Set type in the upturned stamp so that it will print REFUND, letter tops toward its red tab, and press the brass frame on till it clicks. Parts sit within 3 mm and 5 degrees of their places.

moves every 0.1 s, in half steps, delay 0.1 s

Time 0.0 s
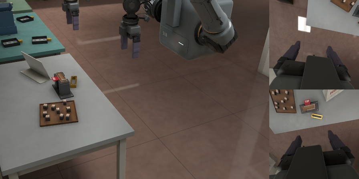C531 R423639641500600500452500588094e480555688 L500638559500600500452500588094e546546502

hold
B500501503
B501502511
B503503522
B504505533
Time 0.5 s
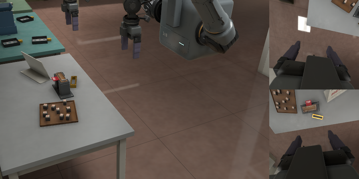C531 R421639635500600500449500586094e477555684 L501638556500600500449500586094e549546501

B505507543
B506509552
B507511560
B508512566
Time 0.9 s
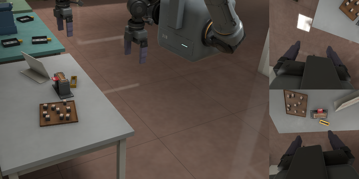C531 R417639607500600500436500577094e464555664 L508638541500600500436500577094e565546494

B508512571
B508512574
B509513576
B509513577
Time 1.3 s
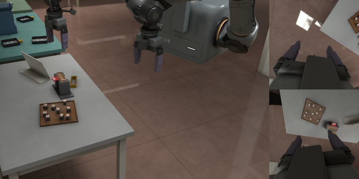C531 R418639565500600500421500561094e452555631 L522638522500600500420500561094e588546489

B508513576
B508513572
B508512568
B507510562
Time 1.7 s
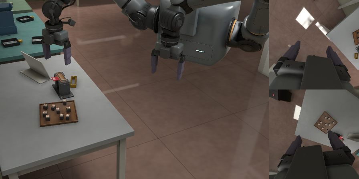C531 R430639525500600500409500541094e447555597 L540638506500600500409500541094e612546489

B506509554
B505508545
B504506536
B503504526
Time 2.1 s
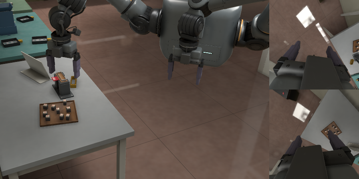C531 R441639501500600500404500528094e448555575 L554638499500600500404500527094e627546492

B502502516
hold
hold
hold
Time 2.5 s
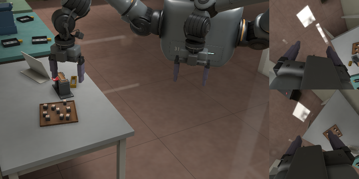C531 R444639497500600500403500525094e449555571 L556638497500600500403500525094e630546493

hold
hold
R493514519500498500460
R487532543500490500460e488510539
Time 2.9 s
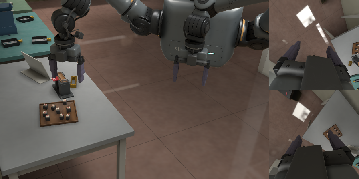C531 R443640499500600500403500524094e448556572 L556638497500600500403500525094e630546493

R480550570500474500460e486512561
R473562590500456500500e477528579
R470568598500444500500e474542586
R471570600500438502460e482542584
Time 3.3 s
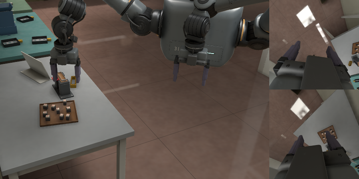C531 R438653517500600499400500494065e443562589 L556638498500600500403500525094e630546493

R470570598500436502468e493534578
R471572600502436500500e508516570
R469570603502436500500e518498560
R467570603502436502500e523488549
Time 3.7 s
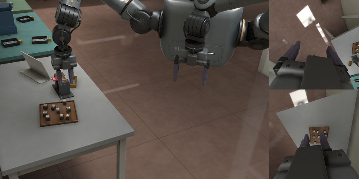C531 R431669539500600499415500447033e444566605 L556638498500600500403500525094e630546493

R469570601500436502500e523486537
R471570600500436500500
R469570603500436500500
R469572603500436500500
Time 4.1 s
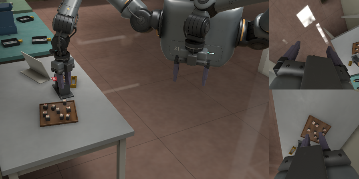C531 R425683558500600499445500416033e447564611 L556638498500600500403500525094e630546493

R470572598500436502500
R472576594502436502500
R475582581502442502500
R479584569500454500500
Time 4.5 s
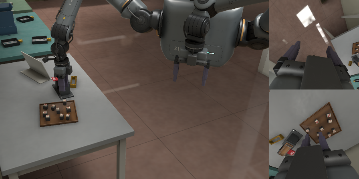C531 R418702582500600500495500400033e445568611 L556638498500600500403500525094e630546493

R487574543500472500500
R496558521500488502500
R499540506500496502500
R498524502
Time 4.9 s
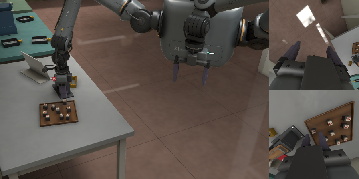C531 R416716588500600500509500400033e440577609 L556638497500600500403500525094e630546493

R500512498500500500500
R500504498
hold
hold
R500500500
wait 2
R500514502
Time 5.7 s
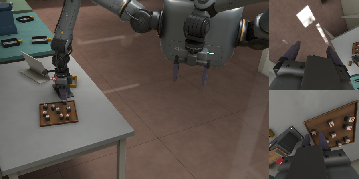C531 R416717588500600500509500400033e439578609 L556638498500600500403500525094e630546493

R499526504
R500530502
R500528500
R500520500
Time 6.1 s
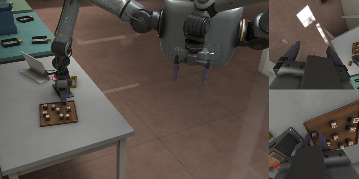C531 R416723588500600500509500400033e437583608 L556638498500600500403500525094e630546493

R500512500500500500482
hold
R500502500
hold
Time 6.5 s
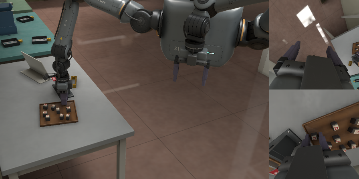C531 R416725588500600500509500400033e436585607 L556638498500600500403500525094e630546493

hold
hold
R500496500
R500480500500500500493
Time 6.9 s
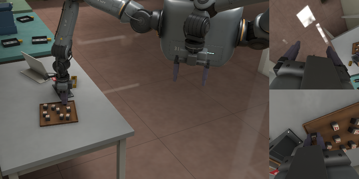C531 R416725588500600500509500400021e436584607 L556638498500600500403500525094e630546493

R498458500500504500504
R497432507500524500500
R495412519500546500500
R492408538500568500500
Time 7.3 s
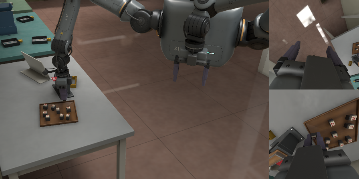C531 R416716589500600500501500400020e440577609 L556638497500600500403500525094e630546493

R489414555500586498500
R486428569498590498500
R483446580500586500500
R483468578500574500500e533490541
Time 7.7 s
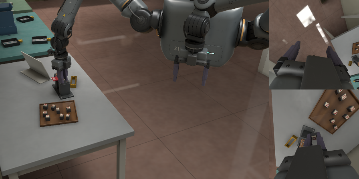C531 R413696603500600500437499422021e454562619 L556638498500600500403500525094e630546493

R485486566500558500500
R490506546500536500500
R495520527502518500500
R498524511
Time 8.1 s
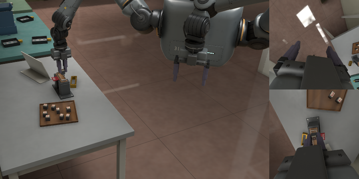C531 R410694616500600500413500451021e456564624 L556638498500600500403500525094e630546493

R498520502500500500500
R500512500
hold
hold
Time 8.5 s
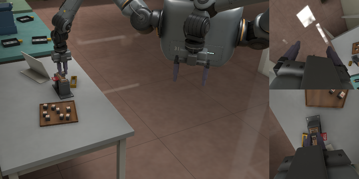C531 R410698616500600500412500452021e454566624 L556638498500600500403500525094e630546493

hold
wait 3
R500510500
R500520500
R500522500
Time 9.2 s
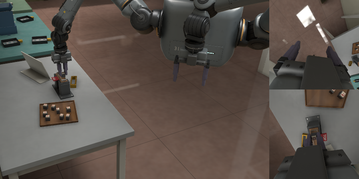C531 R410700616500600500412500452021e453567624 L556638498500600500403500525094e630546493

R500520500
R500516498
R501512496
hold
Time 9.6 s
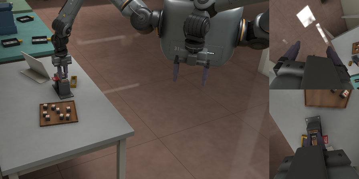C531 R410703616500600500412500452021e452569624 L556638498500600500403500525094e630546493

hold
R500502500500500500513
hold
hold
hold
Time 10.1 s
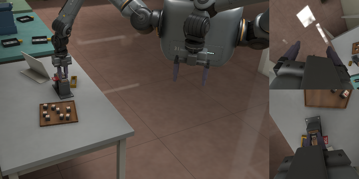C531 R410704616500600500412500452030e451570624 L556638498500600500403500525094e630546493

R500496500
R500482500
R502468498
R504468485500498500500
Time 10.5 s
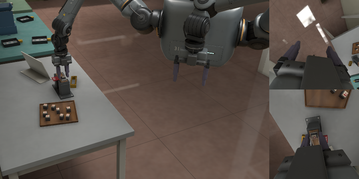C531 R410700616500600500412500452034e453567624 L556638498500600500403500525094e630546493

R510476466500494500500
R521486435500478500500
R527494410500460500500
R531502397500452500500
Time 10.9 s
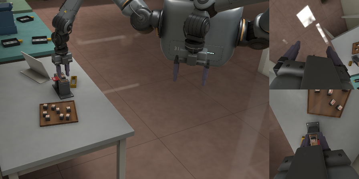C531 R414696602500600500422500438034e453564621 L556638498500600500403500525094e629546493

R532510393500448500500
R532518393500446498500
R532522393500446498500
R533530395500446500500
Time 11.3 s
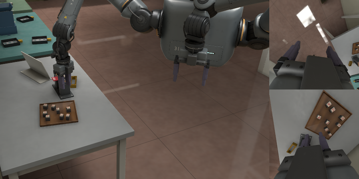C531 R421700578500600500453500412034e446568613 L556638498500600500403500525094e629546493

R529538400500446500500
R527546412498452500500
R522552427498460500500
R514552453500472500500
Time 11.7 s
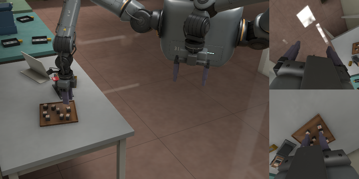C531 R427710559500600500488500401034e437582605 L556638498500600500403500525094e629546493

R508546476500488500500
R503534491500496500500
R500522498
R498512500
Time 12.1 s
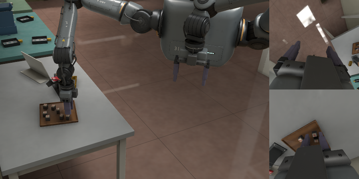C531 R428718555500600500495500400034e433590602 L556638498500600500403500525094e630546493

hold
R500502500
hold
hold
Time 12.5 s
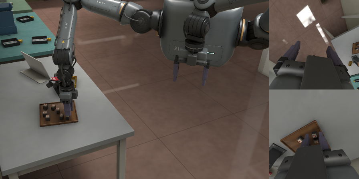C531 R428718556500600500495500400034e433591602 L556638498500600500403500525094e630546493

hold
R500508500
R500518500
R502524500
R500526502
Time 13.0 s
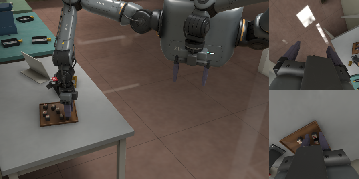C531 R428720555500600500495500400034e433592602 L556638498500600500403500525094e630546493

R500520502
R500512502500500502481
R498506500
R500502500
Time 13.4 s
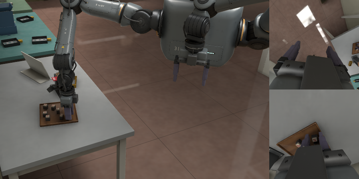C531 R428725556500600500495500400034e432596601 L556638498500600500403500525094e630546493

hold
hold
hold
R500496500
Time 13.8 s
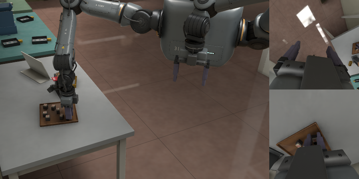C531 R428725556500600500495500400021e432596601 L556638498500600500403500525094e630546493

R500474500500500500493
R498450502500498500504
R493434517500482498500
R488428537500460498500e530420523
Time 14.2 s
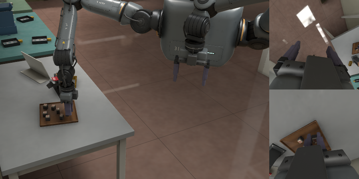C531 R428715557500600500501500400020e434587603 L556638497500600500403500525094e630546493

R480428562500432500500
R474434586500408500500
R466446599500396500500
R465456603500392500500
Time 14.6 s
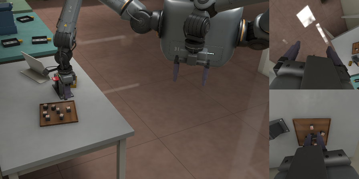C531 R422701575500600500561500420021e445566607 L556638498500600500403500525094e630546493

R466464607500392500500
R464470610500394500500
R462476612500394500500
R464480610502394500500
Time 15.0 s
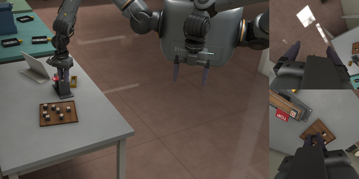C531 R414694599500600499599500490021e451557605 L556638498500600500403500525094e630546493

R467486603502406500500
R471492590500424500500
R477502569500452500500
R485510545500478500500
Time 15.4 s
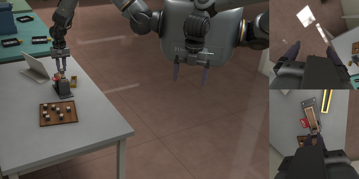C531 R408692619500600500589500545021e449558603 L556638498500600500403500525094e630546493

R494514521
R499518504
R500512500
R500506500
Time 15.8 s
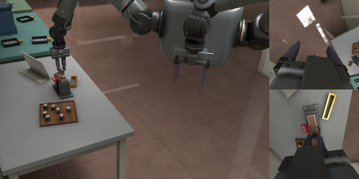C531 R407695622500600500588500548021e447561604 L556638497500600500403500525094e630546493

hold
hold
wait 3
R500508498
R500516498
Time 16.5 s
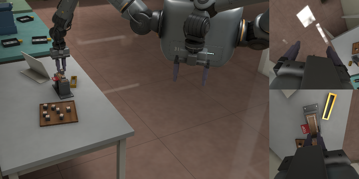C531 R407696622500600500588500548021e447562604 L556638498500600500403500525094e630546493

R500520498
R500522500
R502522500
R502518498
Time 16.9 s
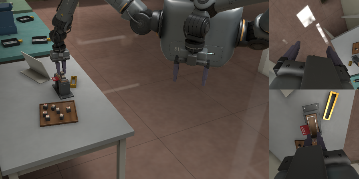C531 R407700621500600500588500548021e445565605 L556638498500600500403500525094e630546493

R500514498
R502512498
hold
hold
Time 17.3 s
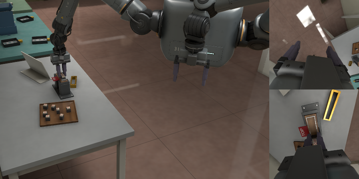C531 R407703621500600500588500548021e444567605 L556638498500600500403500525094e630546493

hold
R500500498500498500513
hold
hold
hold
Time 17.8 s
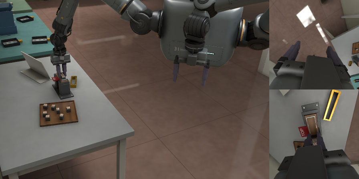C531 R407703621500600500588500548021e444567605 L556638498500600500403500525094e630546493

hold
hold
R500492502
R500476502e513480506
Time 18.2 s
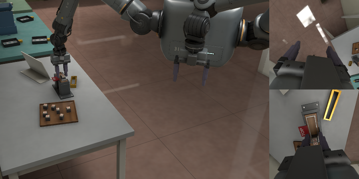C531 R407703621500600500588500548034e444566605 L556638498500600500403500525094e630546493

R501466492500504500500
R504472475500506500500
R510482452500526500500
R516490426500556500500
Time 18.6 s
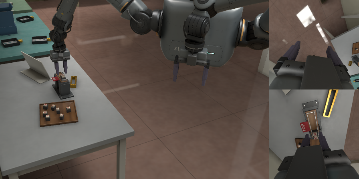C531 R408697617500600500590500544034e447562605 L556638498500600500403500525094e630546493

R519496411500578500500
R518502406500590500500
R520508405500596500500
R520512405500596500500
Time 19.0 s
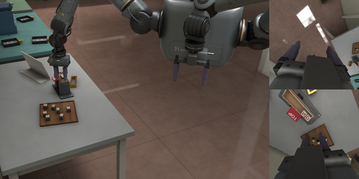C531 R413697595500600500597500475034e448560606 L556638498500600500403500525094e630546493

R520516405500596500500
R520520405500596500500
R519524408498596500500
R517530410498596500500
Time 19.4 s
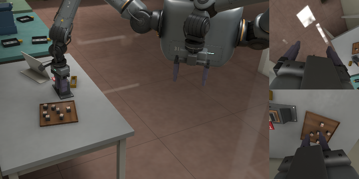C531 R417701574500600500555500416034e443569608 L556638497500600500403500525094e630546493

R518538416500592500500
R515546422500586500500
R512550441500568500500
R508548466500538500500
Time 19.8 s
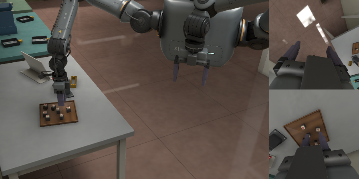C531 R420711557500600500495500400034e435585605 L556638497500600500403500525094e630546493

R504540485500516500500
R499530496
R500518500
R500508500
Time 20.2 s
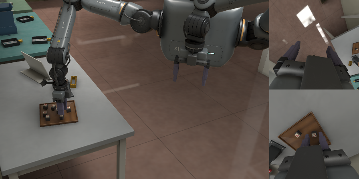C531 R421718555500600500488500401034e433592603 L556638498500600500403500525094e630546493

hold
R500500500
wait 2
R500510502
R500520502500498500500
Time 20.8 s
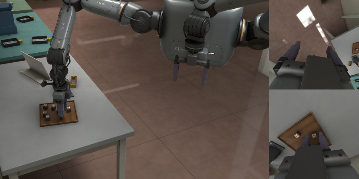C531 R421718555500600500488500401034e433593603 L556638498500600500403500525094e630546493

R500526502
R500528500
R500520500
R500512500500500500481
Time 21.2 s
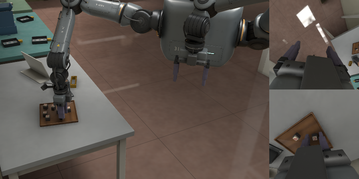C531 R421723555500600500489500401034e432596602 L556638498500600500403500525094e630546493

hold
hold
hold
hold
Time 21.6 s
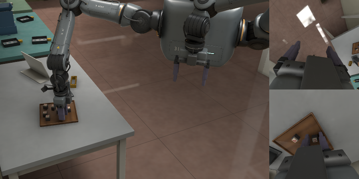C531 R421725556500600500489500401033e432597601 L556638498500600500403500525094e630546493

hold
hold
hold
R500496498500500500493
R500478500500500500504
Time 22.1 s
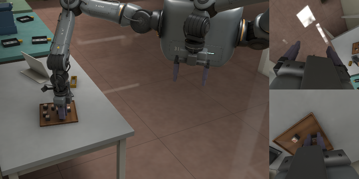C531 R421725556500600500489500401021e432597601 L556638498500600500403500525094e630546493

R498458502500498500500
R496442511500490500500
R494432525500474500500
R490430550500446500500e533418525
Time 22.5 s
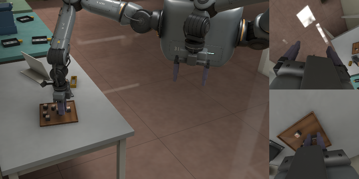C531 R420715557500600500495500400021e435586604 L556638497500600500403500525094e630546493

R484434572500420498500
R480444587500408498500
R480454595500404500500
R479462599500404500500
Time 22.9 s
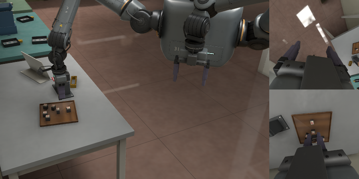C531 R417701574500600500554500416021e445567608 L556638498500600500403500525094e630546493

R477468601500404500500
R477472601500404500500
R477478601500404500500
R477482603500404500500
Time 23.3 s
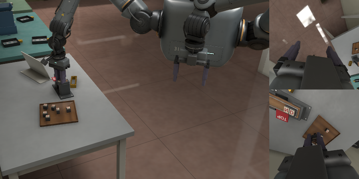C531 R412694596500600500596500474021e450558606 L556638498500600500403500525094e630546493

R475486604500408500500
R478492595500420500500
R483498580500438502500
R487506557502464502500
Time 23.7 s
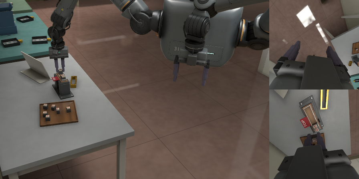C531 R407691616500600499595500532021e450558604 L556638498500600500403500525094e630546493

R492512536502484500500
R495518517
R499518506
R500512500
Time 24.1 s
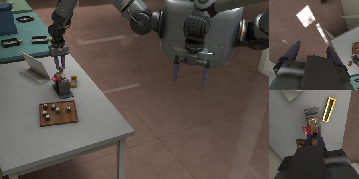C531 R405694625500600500588500548021e447562605 L556638498500600500403500525094e630546493

R500506500
hold
hold
hold
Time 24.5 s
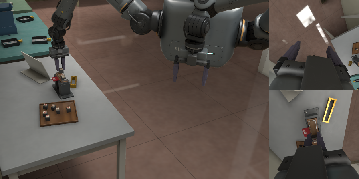C531 R405696625500600500588500548021e447562605 L556638498500600500403500525094e630546493

R500508498
R501516496e496510511
R501520496e494514511
R500522500e491516506
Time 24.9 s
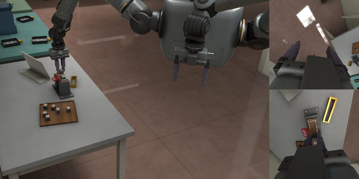C531 R405698625500600500588500548021e446564607 L556638498500600500403500525094e630546493

R500522500e490516502
R500518498
R501514496
R502510498
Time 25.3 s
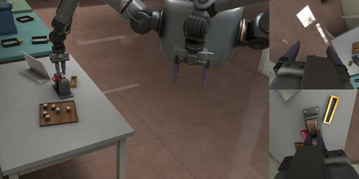C531 R405703624500600500588500548021e444567607 L556638498500600500403500525094e630546493

R502506498
hold
hold
R500502498498500500513
hold
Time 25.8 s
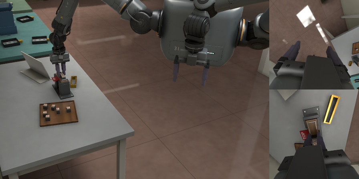C531 R405703624500600500588500548021e444568607 L556638498500600500403500525094e630546493

hold
hold
R500496502
R500482502
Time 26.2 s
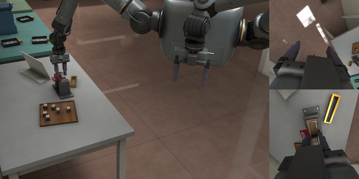C531 R405704624500600500588500548034e444568607 L556638497500600500403500525094e630546493

R500466498
R495464485500502500500
R492472467500508500500
R486484440500520500500
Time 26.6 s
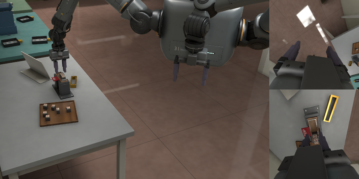C531 R405697622500600500589501546034e447562606 L556638498500600500403500525094e630546493

R477496415500534500500
R472508399500542500500
R474518395500544498500
R474532397500544498500
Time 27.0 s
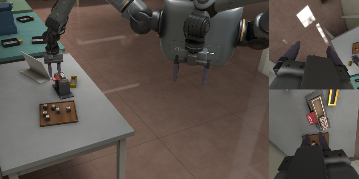C531 R401696605499600500597501526034e445563604 L556638498500600500403500525094e630546493

R475542403500544500500
R480554418500542502500
R485560436500536502500
R491558459500524500500
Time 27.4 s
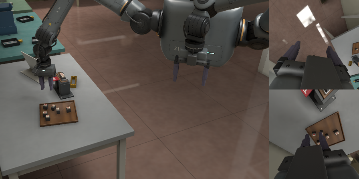C531 R395707582500600500599500489034e437578601 L556638497500600500403500525094e629546493

R495548481500512500500
R497534494
R500524500
R500512502
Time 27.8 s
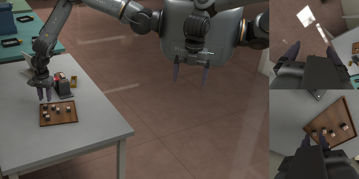C531 R394717578500600500598500480034e434586600 L556638498500600500403500525094e630546493

R500506500
R500502500
hold
hold
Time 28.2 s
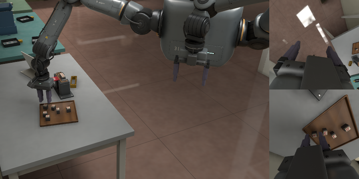C531 R394718578500600500598500481034e434586600 L556638498500600500403500525094e630546493

hold
R500510500
R500520502
R500526502
R498526500
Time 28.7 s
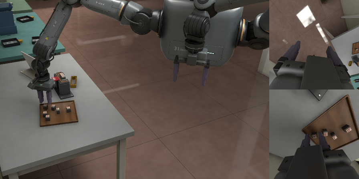C531 R394720578500600500598500481034e433588600 L556638498500600500403500525094e630546493

R500520498
R500510500500500500481
hold
R500502500
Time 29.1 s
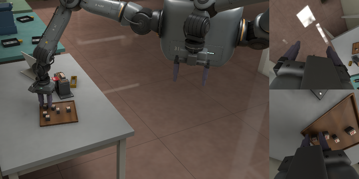C531 R394725579500600500598500481034e432592600 L556638498500600500403500525094e630546493

hold
R500500500
hold
R500496500500500500493
R500478500500500500504
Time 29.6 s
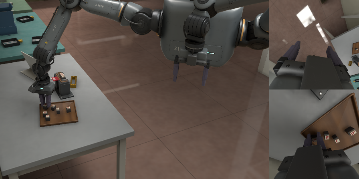C531 R394725579500600500598500481021e432592600 L556638498500600500403500525094e630546493

R500456502500498500500
R500432512500490500500
R505418528500482500500e526426512
R509418553500472500500
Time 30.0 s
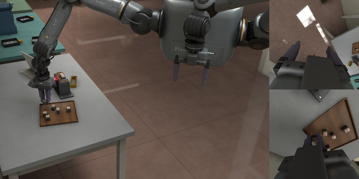C531 R394713580500600500599500486021e436579601 L556638497500600500403500525094e630546493

R515426577500462498500
R518436594500458498500
R520448602500458500500
R520460606500458500500
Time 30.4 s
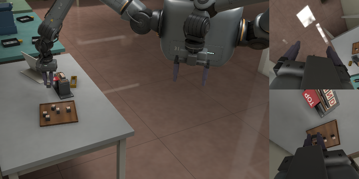C531 R398697598500600500599500515021e445564603 L556638497500600500403500525094e630546493

R520470606500460500500
R519480598500464500500
R517490584500470500500
R512502561502482500500
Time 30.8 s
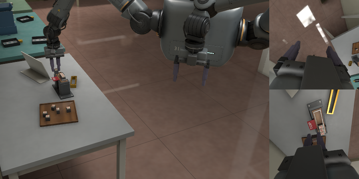C531 R401692618499600500592501540021e448560604 L556638498500600500403500525094e630546493

R507512539
R501518520500498500500
R501518506e496514511
R500512500e497510509
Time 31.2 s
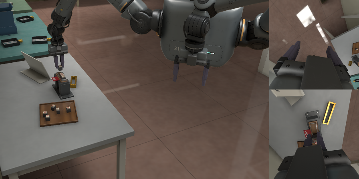C531 R403694628500600500588500548021e447563607 L556638498500600500403500525094e630546493

R500506498
hold
hold
hold
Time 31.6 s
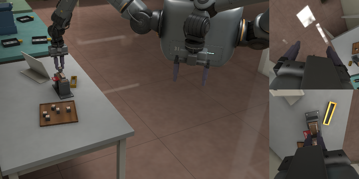C531 R403695628500600500588500548021e446563607 L556638498500600500403500525094e630546493

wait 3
R500510500
R500518500500502500500
R502522500
R500520500
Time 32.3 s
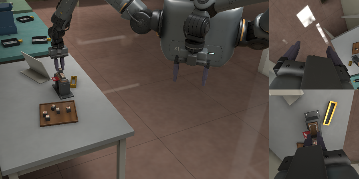C531 R403699628500600500588500547021e445566608 L556638498500600500403500525094e630546493

R500520500
R502520498
R502516498
R502510498
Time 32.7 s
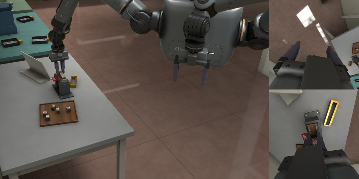C531 R404703628500600500588500547021e443569608 L556638498500600500403500525094e630546493

hold
R500502500
hold
hold
R500502500500500500513
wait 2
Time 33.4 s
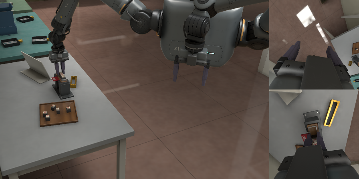C531 R404703628500600500588500547021e443569608 L556638498500600500403500525094e630546493

hold
R500500500
hold
R500488500
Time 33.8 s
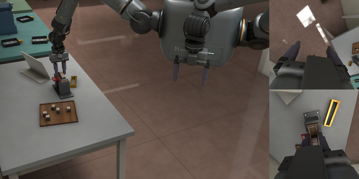C531 R404704628500600500588500547034e443569608 L556638498500600500403500525094e630546493

R500470498
R500462486500508500500
R500468464500522500500
R498480441500548500500
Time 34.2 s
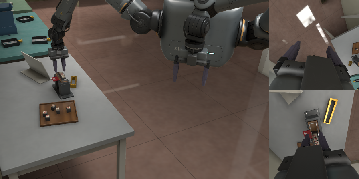C531 R404697625500600500590500543034e445565607 L556638498500600500403500525094e630546493

R497492425500580500500
R498502417500600498500e508502521
R496508416500606500500
R498514415500608500500
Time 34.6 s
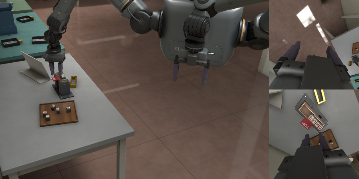C531 R403696606500600500596500471034e448563610 L556638498500600500403500525094e630546493

R498518417500606500500
R498526419500606500500
R497532421500608500500
R497540425500608500500
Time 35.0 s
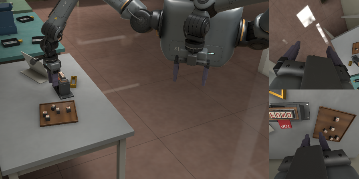C531 R402702588500600500544500410034e443572612 L556638498500600500403500525094e630546493

R498548431500606500500
R499554447500588500500
R498556466500556500500
R497548484500528502500
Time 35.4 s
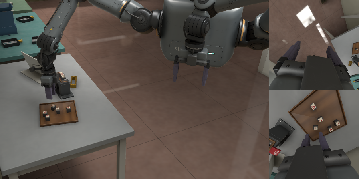C531 R402713576501600500482500402034e437586610 L556638497500600500403500525094e630546493

R499532496
R500516500
R500508500
hold
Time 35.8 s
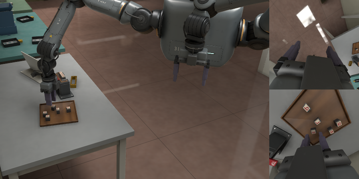C531 R402718575500600500477500403034e436590609 L556638498500600500403500525094e630546493

hold
R500500502
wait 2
R500508500
R500518502
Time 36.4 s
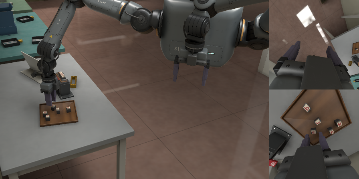C531 R402719576500600500478500403034e435590609 L556638498500600500403500525094e630546493

R500526502
R500528500
R500520500
R500512500500500500481
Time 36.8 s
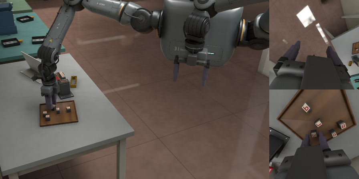C531 R402724576500600500478500403034e434594607 L556638497500600500403500525094e630546493

hold
hold
hold
hold
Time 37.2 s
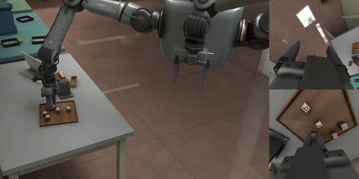C531 R402725576500600500478500403021e434594607 L556638498500600500403500525094e630546493

hold
R500496500500500500493
R500474500500500500504
R498450502500502500500
R499426516500512500500e524450530
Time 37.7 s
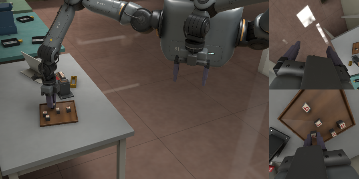C531 R402721576500600500477500403020e435592608 L556638497500600500403500525094e630546493

R500414535500524498500
R501414563500536498500
R499420587500546498500
R500434606500550500500
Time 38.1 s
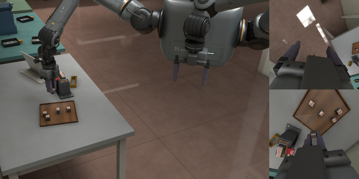C531 R402703586500600500457500410021e442579616 L556638497500600500403500525094e630546493

R499448614500550500500
R500462616500550498500
R498472618500550500500e542486544
R499484610500544500500e535496541
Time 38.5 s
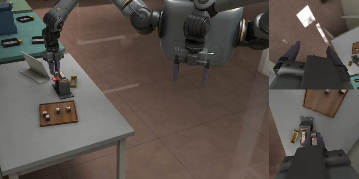C531 R401691615500600500422500437021e456568628 L556638497500600500403500525094e630546493

R500496595500536500500
R500508569502522500500
R499518543502508500500
R499522518500502500500
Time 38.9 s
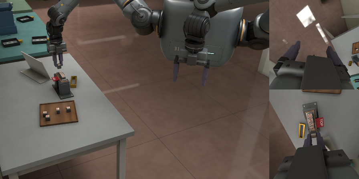C531 R402692631500600500412500452021e458570633 L556638498500600500403500525094e630546493

R499520504
R500512500
hold
R500502500
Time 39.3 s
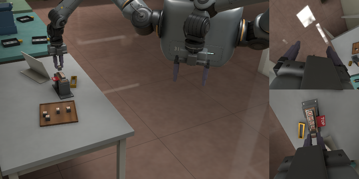C531 R402695632500600500412500452021e457572633 L556638498500600500403500525094e630546493

hold
hold
hold
R500508500
R500516498
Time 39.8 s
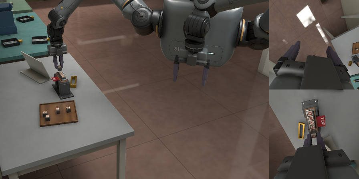C531 R401696632500600500412500452021e457573633 L556638498500600500403500525094e630546493

R502522498
R500522500
R500520500
R502518498
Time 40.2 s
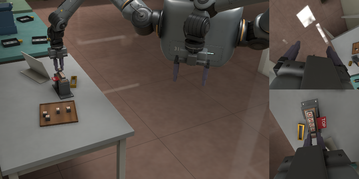C531 R402700631500600500412500452021e455575633 L556638498500600500403500525094e630546493

R501516496
R502512498
hold
hold
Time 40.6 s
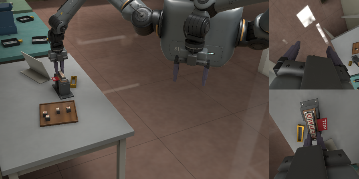C531 R402703631500600500412500452021e454577633 L556638497500600500403500525094e630546493

R500500500500500500513
hold
hold
hold
hold
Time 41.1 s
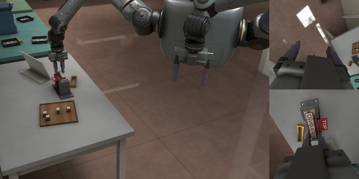C531 R402703631500600500412500452034e454577633 L556638498500600500403500525094e630546493

hold
R500498500
R500482498
R499466494
R498468476500502500500
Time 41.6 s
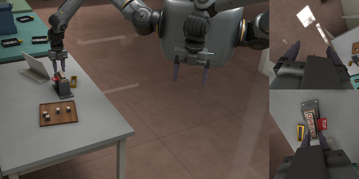C531 R402700630500600500412500452034e455574633 L556638498500600500403500525094e630546493

R500478451500504500500
R496488416500508500500
R493496390500514500500
R493504377500518500500
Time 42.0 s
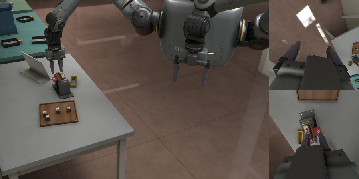C531 R401696617500600500410500457034e455573631 L556638498500600500403500525094e630546493

R493510377500518500500
R493516377500518500500e458542471
R493520377500518500500e455552465
R493526377500518500500
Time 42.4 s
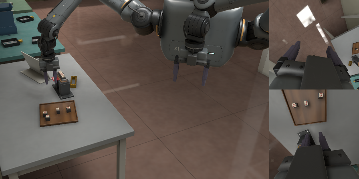C531 R399699586500600500404500471034e444582623 L556638498500600500403500525094e630546493

R494534381500518500500
R494544394500516500500
R496552407500514500500
R497554438500510500500
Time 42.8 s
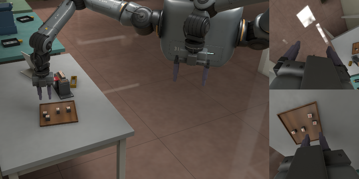C531 R398709562500600500401500484034e435596610 L556638497500600500403500525094e630546493

R499550468
R498538488
R498524498
R500510500
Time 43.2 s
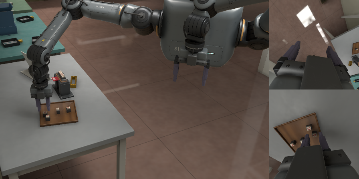C531 R398718557500600500401500486034e432603605 L556638498500600500403500525094e630546493

R500504500
hold
hold
hold
R500510502500502500500
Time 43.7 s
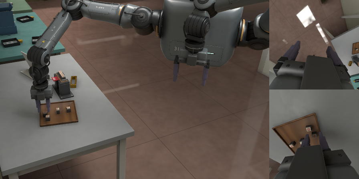C531 R398718557500600500401500485034e432603605 L556638498500600500403500525094e630546493

R500520502
R500526502
R500526500
R500520500
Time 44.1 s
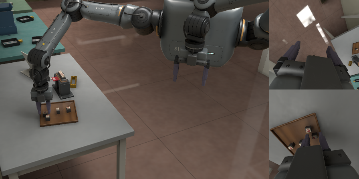C531 R398723558500600500401500486034e432605603 L556638498500600500403500525094e630546493

R500512498500500500481
hold
hold
R500500502
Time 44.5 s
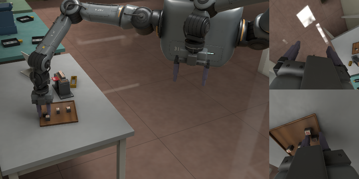C531 R398725557500600500401500486034e431606602 L556638497500600500403500525094e630546493

hold
hold
hold
hold
R500496500500500500493
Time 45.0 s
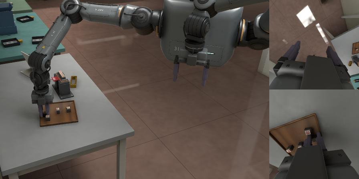C531 R398725558500600500401500486021e431606602 L556638498500600500403500525094e630546493

R500474500500500500504
R498450502498496500500
R499436516500476500500
R500430535500452500500
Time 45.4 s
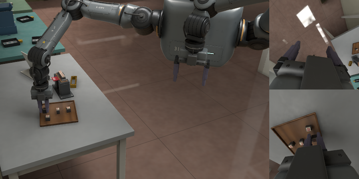C531 R398715559500600500402500478020e433600606 L556638497500600500403500525094e630546493

R501436551500424500500
R503450562500404500500e525446536
R503460566500396500500e526448532
R502464571500392500500
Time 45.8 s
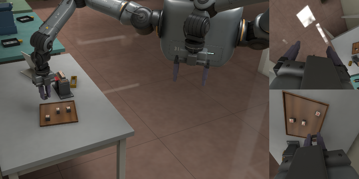C531 R398703572499600500438499422021e439587615 L556638498500600500403500525094e630546493

R501470575502392500500
R501474577502394500500
R503476577500394498500
R503478577500392498500
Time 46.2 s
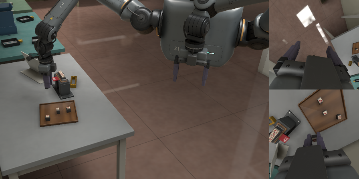C531 R398698587500600500505500400021e443577617 L556638498500600500403500525094e630546493

R501480577500392500500
R501484579498392500500e522462496
R501486579498392500500e517470493
R502488581500392500500e510474486
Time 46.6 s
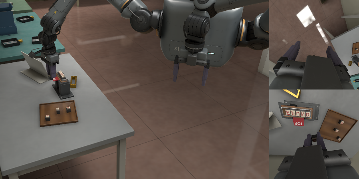C531 R399693607500600499583500445021e449565615 L556638498500600500403500525094e630546493

R501488579500394500500e505478483
R501492579500394502500e501486482
R504496581500398500500e495496485
R501498579500412500500
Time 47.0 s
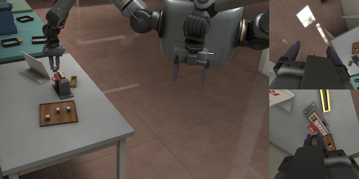C531 R400692624500600500598500521021e449562612 L556638498500600500403500525094e630546493

R501504565500444500500
R502512546500474500500
R502518522500490502500
R501518506
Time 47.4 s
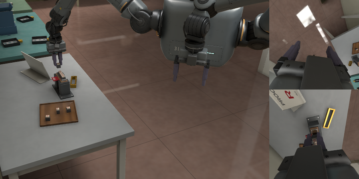C531 R400694635500600499588501547021e447565612 L556638498500600500403500525094e630546493

R500512500502500500500
R498506500
hold
hold
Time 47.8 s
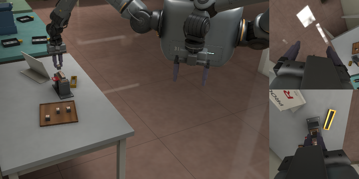C531 R400696635500600500588500548021e447566612 L556638498500600500403500525094e630546493

hold
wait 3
R502508500
R502516498
R500522498
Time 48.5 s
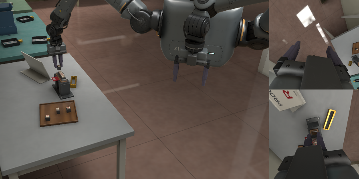C531 R400697635500600500588500548021e446567612 L556638498500600500403500525094e630546493

R498522500
R500522500
R502520498
R500514498
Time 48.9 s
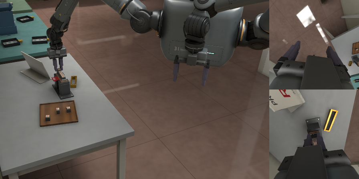C531 R400702635500600500588500547021e444571612 L556638498500600500403500525094e630546493

R500510500
R500506500
R500502500
hold
hold
R500502500500500500512
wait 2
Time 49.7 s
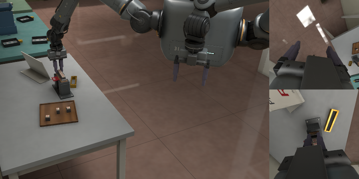C531 R400703635500600500588500547021e444572612 L556638498500600500403500525094e630546493

hold
hold
hold
R500486500
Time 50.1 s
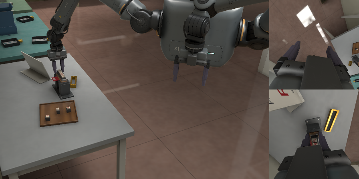C531 R400704635500600500588500547033e443572612 L556638498500600500403500525094e630546493

R500464500
R505450505500502500515
R516446511500508500500
R528460520500514500500e531464513
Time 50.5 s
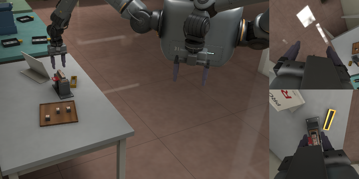C531 R401695635500600500589500546048e446567612 L556638497500600500403500525094e630546493

R540486530500516500500
R549518536500520500500
R553548538498524500500
R549574534498528498500
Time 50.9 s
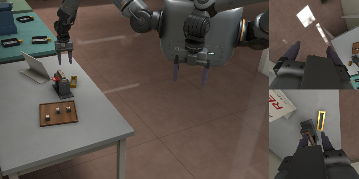C531 R412697643499600500595501531048e451564618 L556638497500600500403500525094e630546493

R535592526500530498500
R521588515502524500500
R511570506500514502500
R503548504500508502500
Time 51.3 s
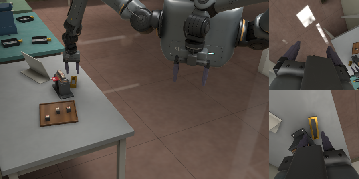C531 R417714647500600500599500514048e447575622 L556638497500600500403500525094e630546493

R500530502e493526505
R500516500e497514505
R500508500e498508502
hold
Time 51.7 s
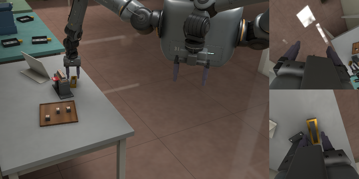C531 R417720647500600500599500512048e445582623 L556638498500600500403500525094e630546493

hold
R500500500
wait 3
R498510500
R498520500
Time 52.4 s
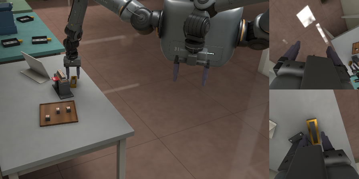C531 R417720647499600500599501512048e445582623 L556638498500600500403500525094e630546493

R500524500
R502526500
R500520500
R500512500500500500477
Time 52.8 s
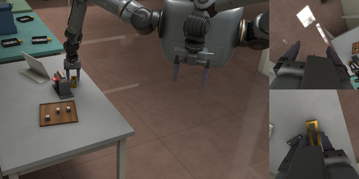C531 R417726647500600500599500512048e442588622 L556638498500600500403500525094e630546493

hold
R500502500
hold
R500500500
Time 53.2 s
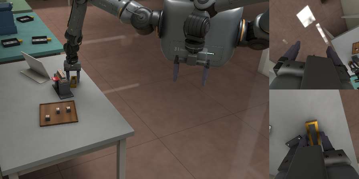C531 R417727647500600500599500512047e442589622 L556638498500600500403500525094e630546493

hold
hold
hold
R500496500
R500478500
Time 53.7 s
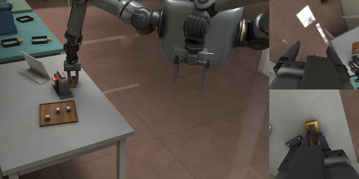C531 R417727647500600500599500512034e442588622 L556638498500600500403500525094e630546493

R500456500
R498428500e527436505
R500408500e535420502
R500406500e535422494
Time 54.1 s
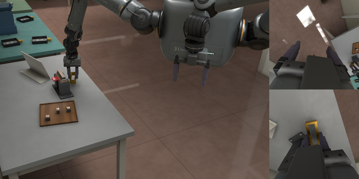C531 R417714647499600500599501512034e448575623 L556638497500600500403500525094e630546493

R499416496e532434488
R493432485500492498500e523448482
R485444470500482498500
R470452446500472500500
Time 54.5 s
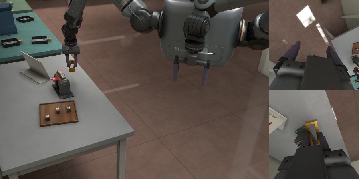C531 R416697645500600500599500516034e453562619 L556638498500600500403500525094e630546493

R463462427500464500500
R463478425500464500500
R466496433500470500500
R475512451500480500500
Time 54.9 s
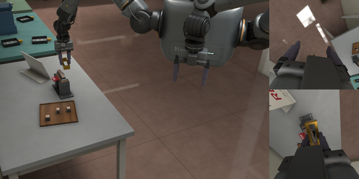C531 R408690630500600500591500541034e451558609 L556638497500600500403500525094e630546493

R485520472498490500500
R494522487498496500500
R497520496500498500500
R498512500
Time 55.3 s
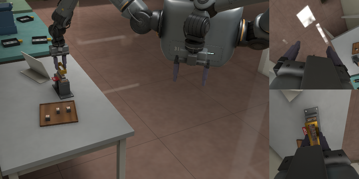C531 R405694624500600500588500548034e448562608 L556638498500600500403500525094e630546493

hold
R500502500
hold
hold
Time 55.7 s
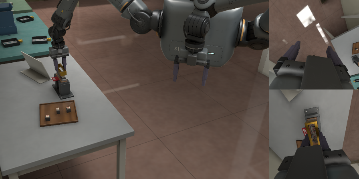C531 R405696624500600500588500548034e448562608 L556638498500600500403500525094e630546493

hold
R502506500
R502516500
R502522498
R500522500
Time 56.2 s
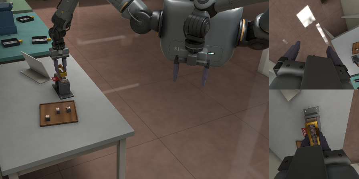C531 R406698624500600500588500548034e447564609 L556638498500600500403500525094e630546493

R500518500e493514509
R498516500
R498514500
R500514500
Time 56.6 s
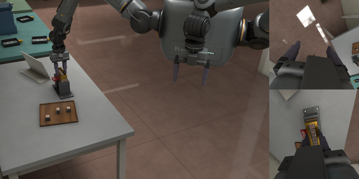C531 R405702624500600500588500548034e445567610 L556638498500600500403500525094e630546493

R500514500
R500514500
R502516500
R502522500
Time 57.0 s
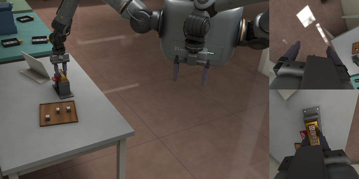C531 R405704624500600500588500548034e444568610 L556638498500600500403500525094e630546493

R502526500
R502530500
hold
hold
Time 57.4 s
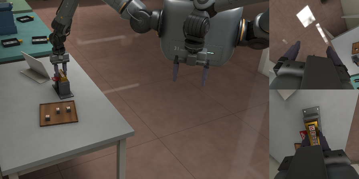C531 R405704624500600500588500548034e444569610 L556638498500600500403500525094e629546493

R502518500
R502508500
R502500500
R502494500
R500492500
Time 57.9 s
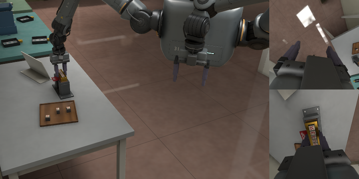C531 R406704624500600500588500548034e444568610 L556638498500600500403500525094e630546493

hold
hold
hold
R500502500
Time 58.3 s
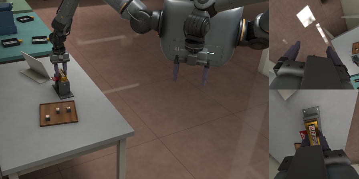C531 R405703624500600500588500548034e445568610 L556638498500600500403500525094e630546493

R500504500500500500520
R500504500
hold
hold
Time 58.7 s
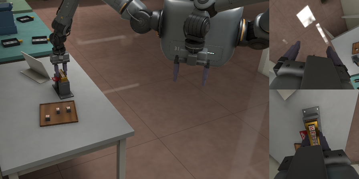C531 R406704624500600500588500548034e444568610 L556638498500600500403500525094e630546493

hold
hold
R500496500
R500482500
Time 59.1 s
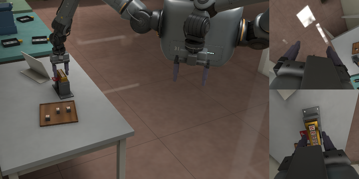C531 R405704624500600500588500548054e444568610 L556638498500600500403500525094e630546493

R500462500
R500438500
R500422500
R500422500e540448495
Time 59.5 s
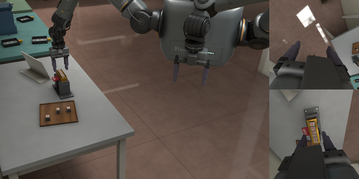C531 R406691624500600500588500548054e450559608 L556638498500600500403500525094e630546493

R500434500
R500452500
R500468500
R500486500
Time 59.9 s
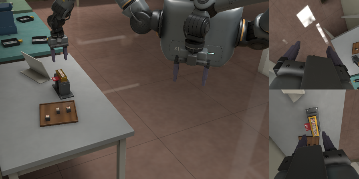C531 R405680624500600500588500548054e456551607 L556638498500600500403500525094e630546493

R500496500
hold
hold
hold
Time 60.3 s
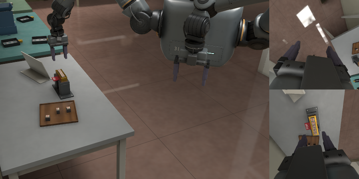C531 R405679624500600500588500548054e456551607 L556638498500600500403500525094e630546493

hold
hold
hold
hold
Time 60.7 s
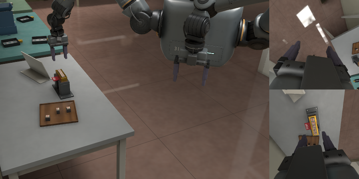C531 R405679624500600500588500548054e456551607 L556638498500600500403500525094e630546493

done
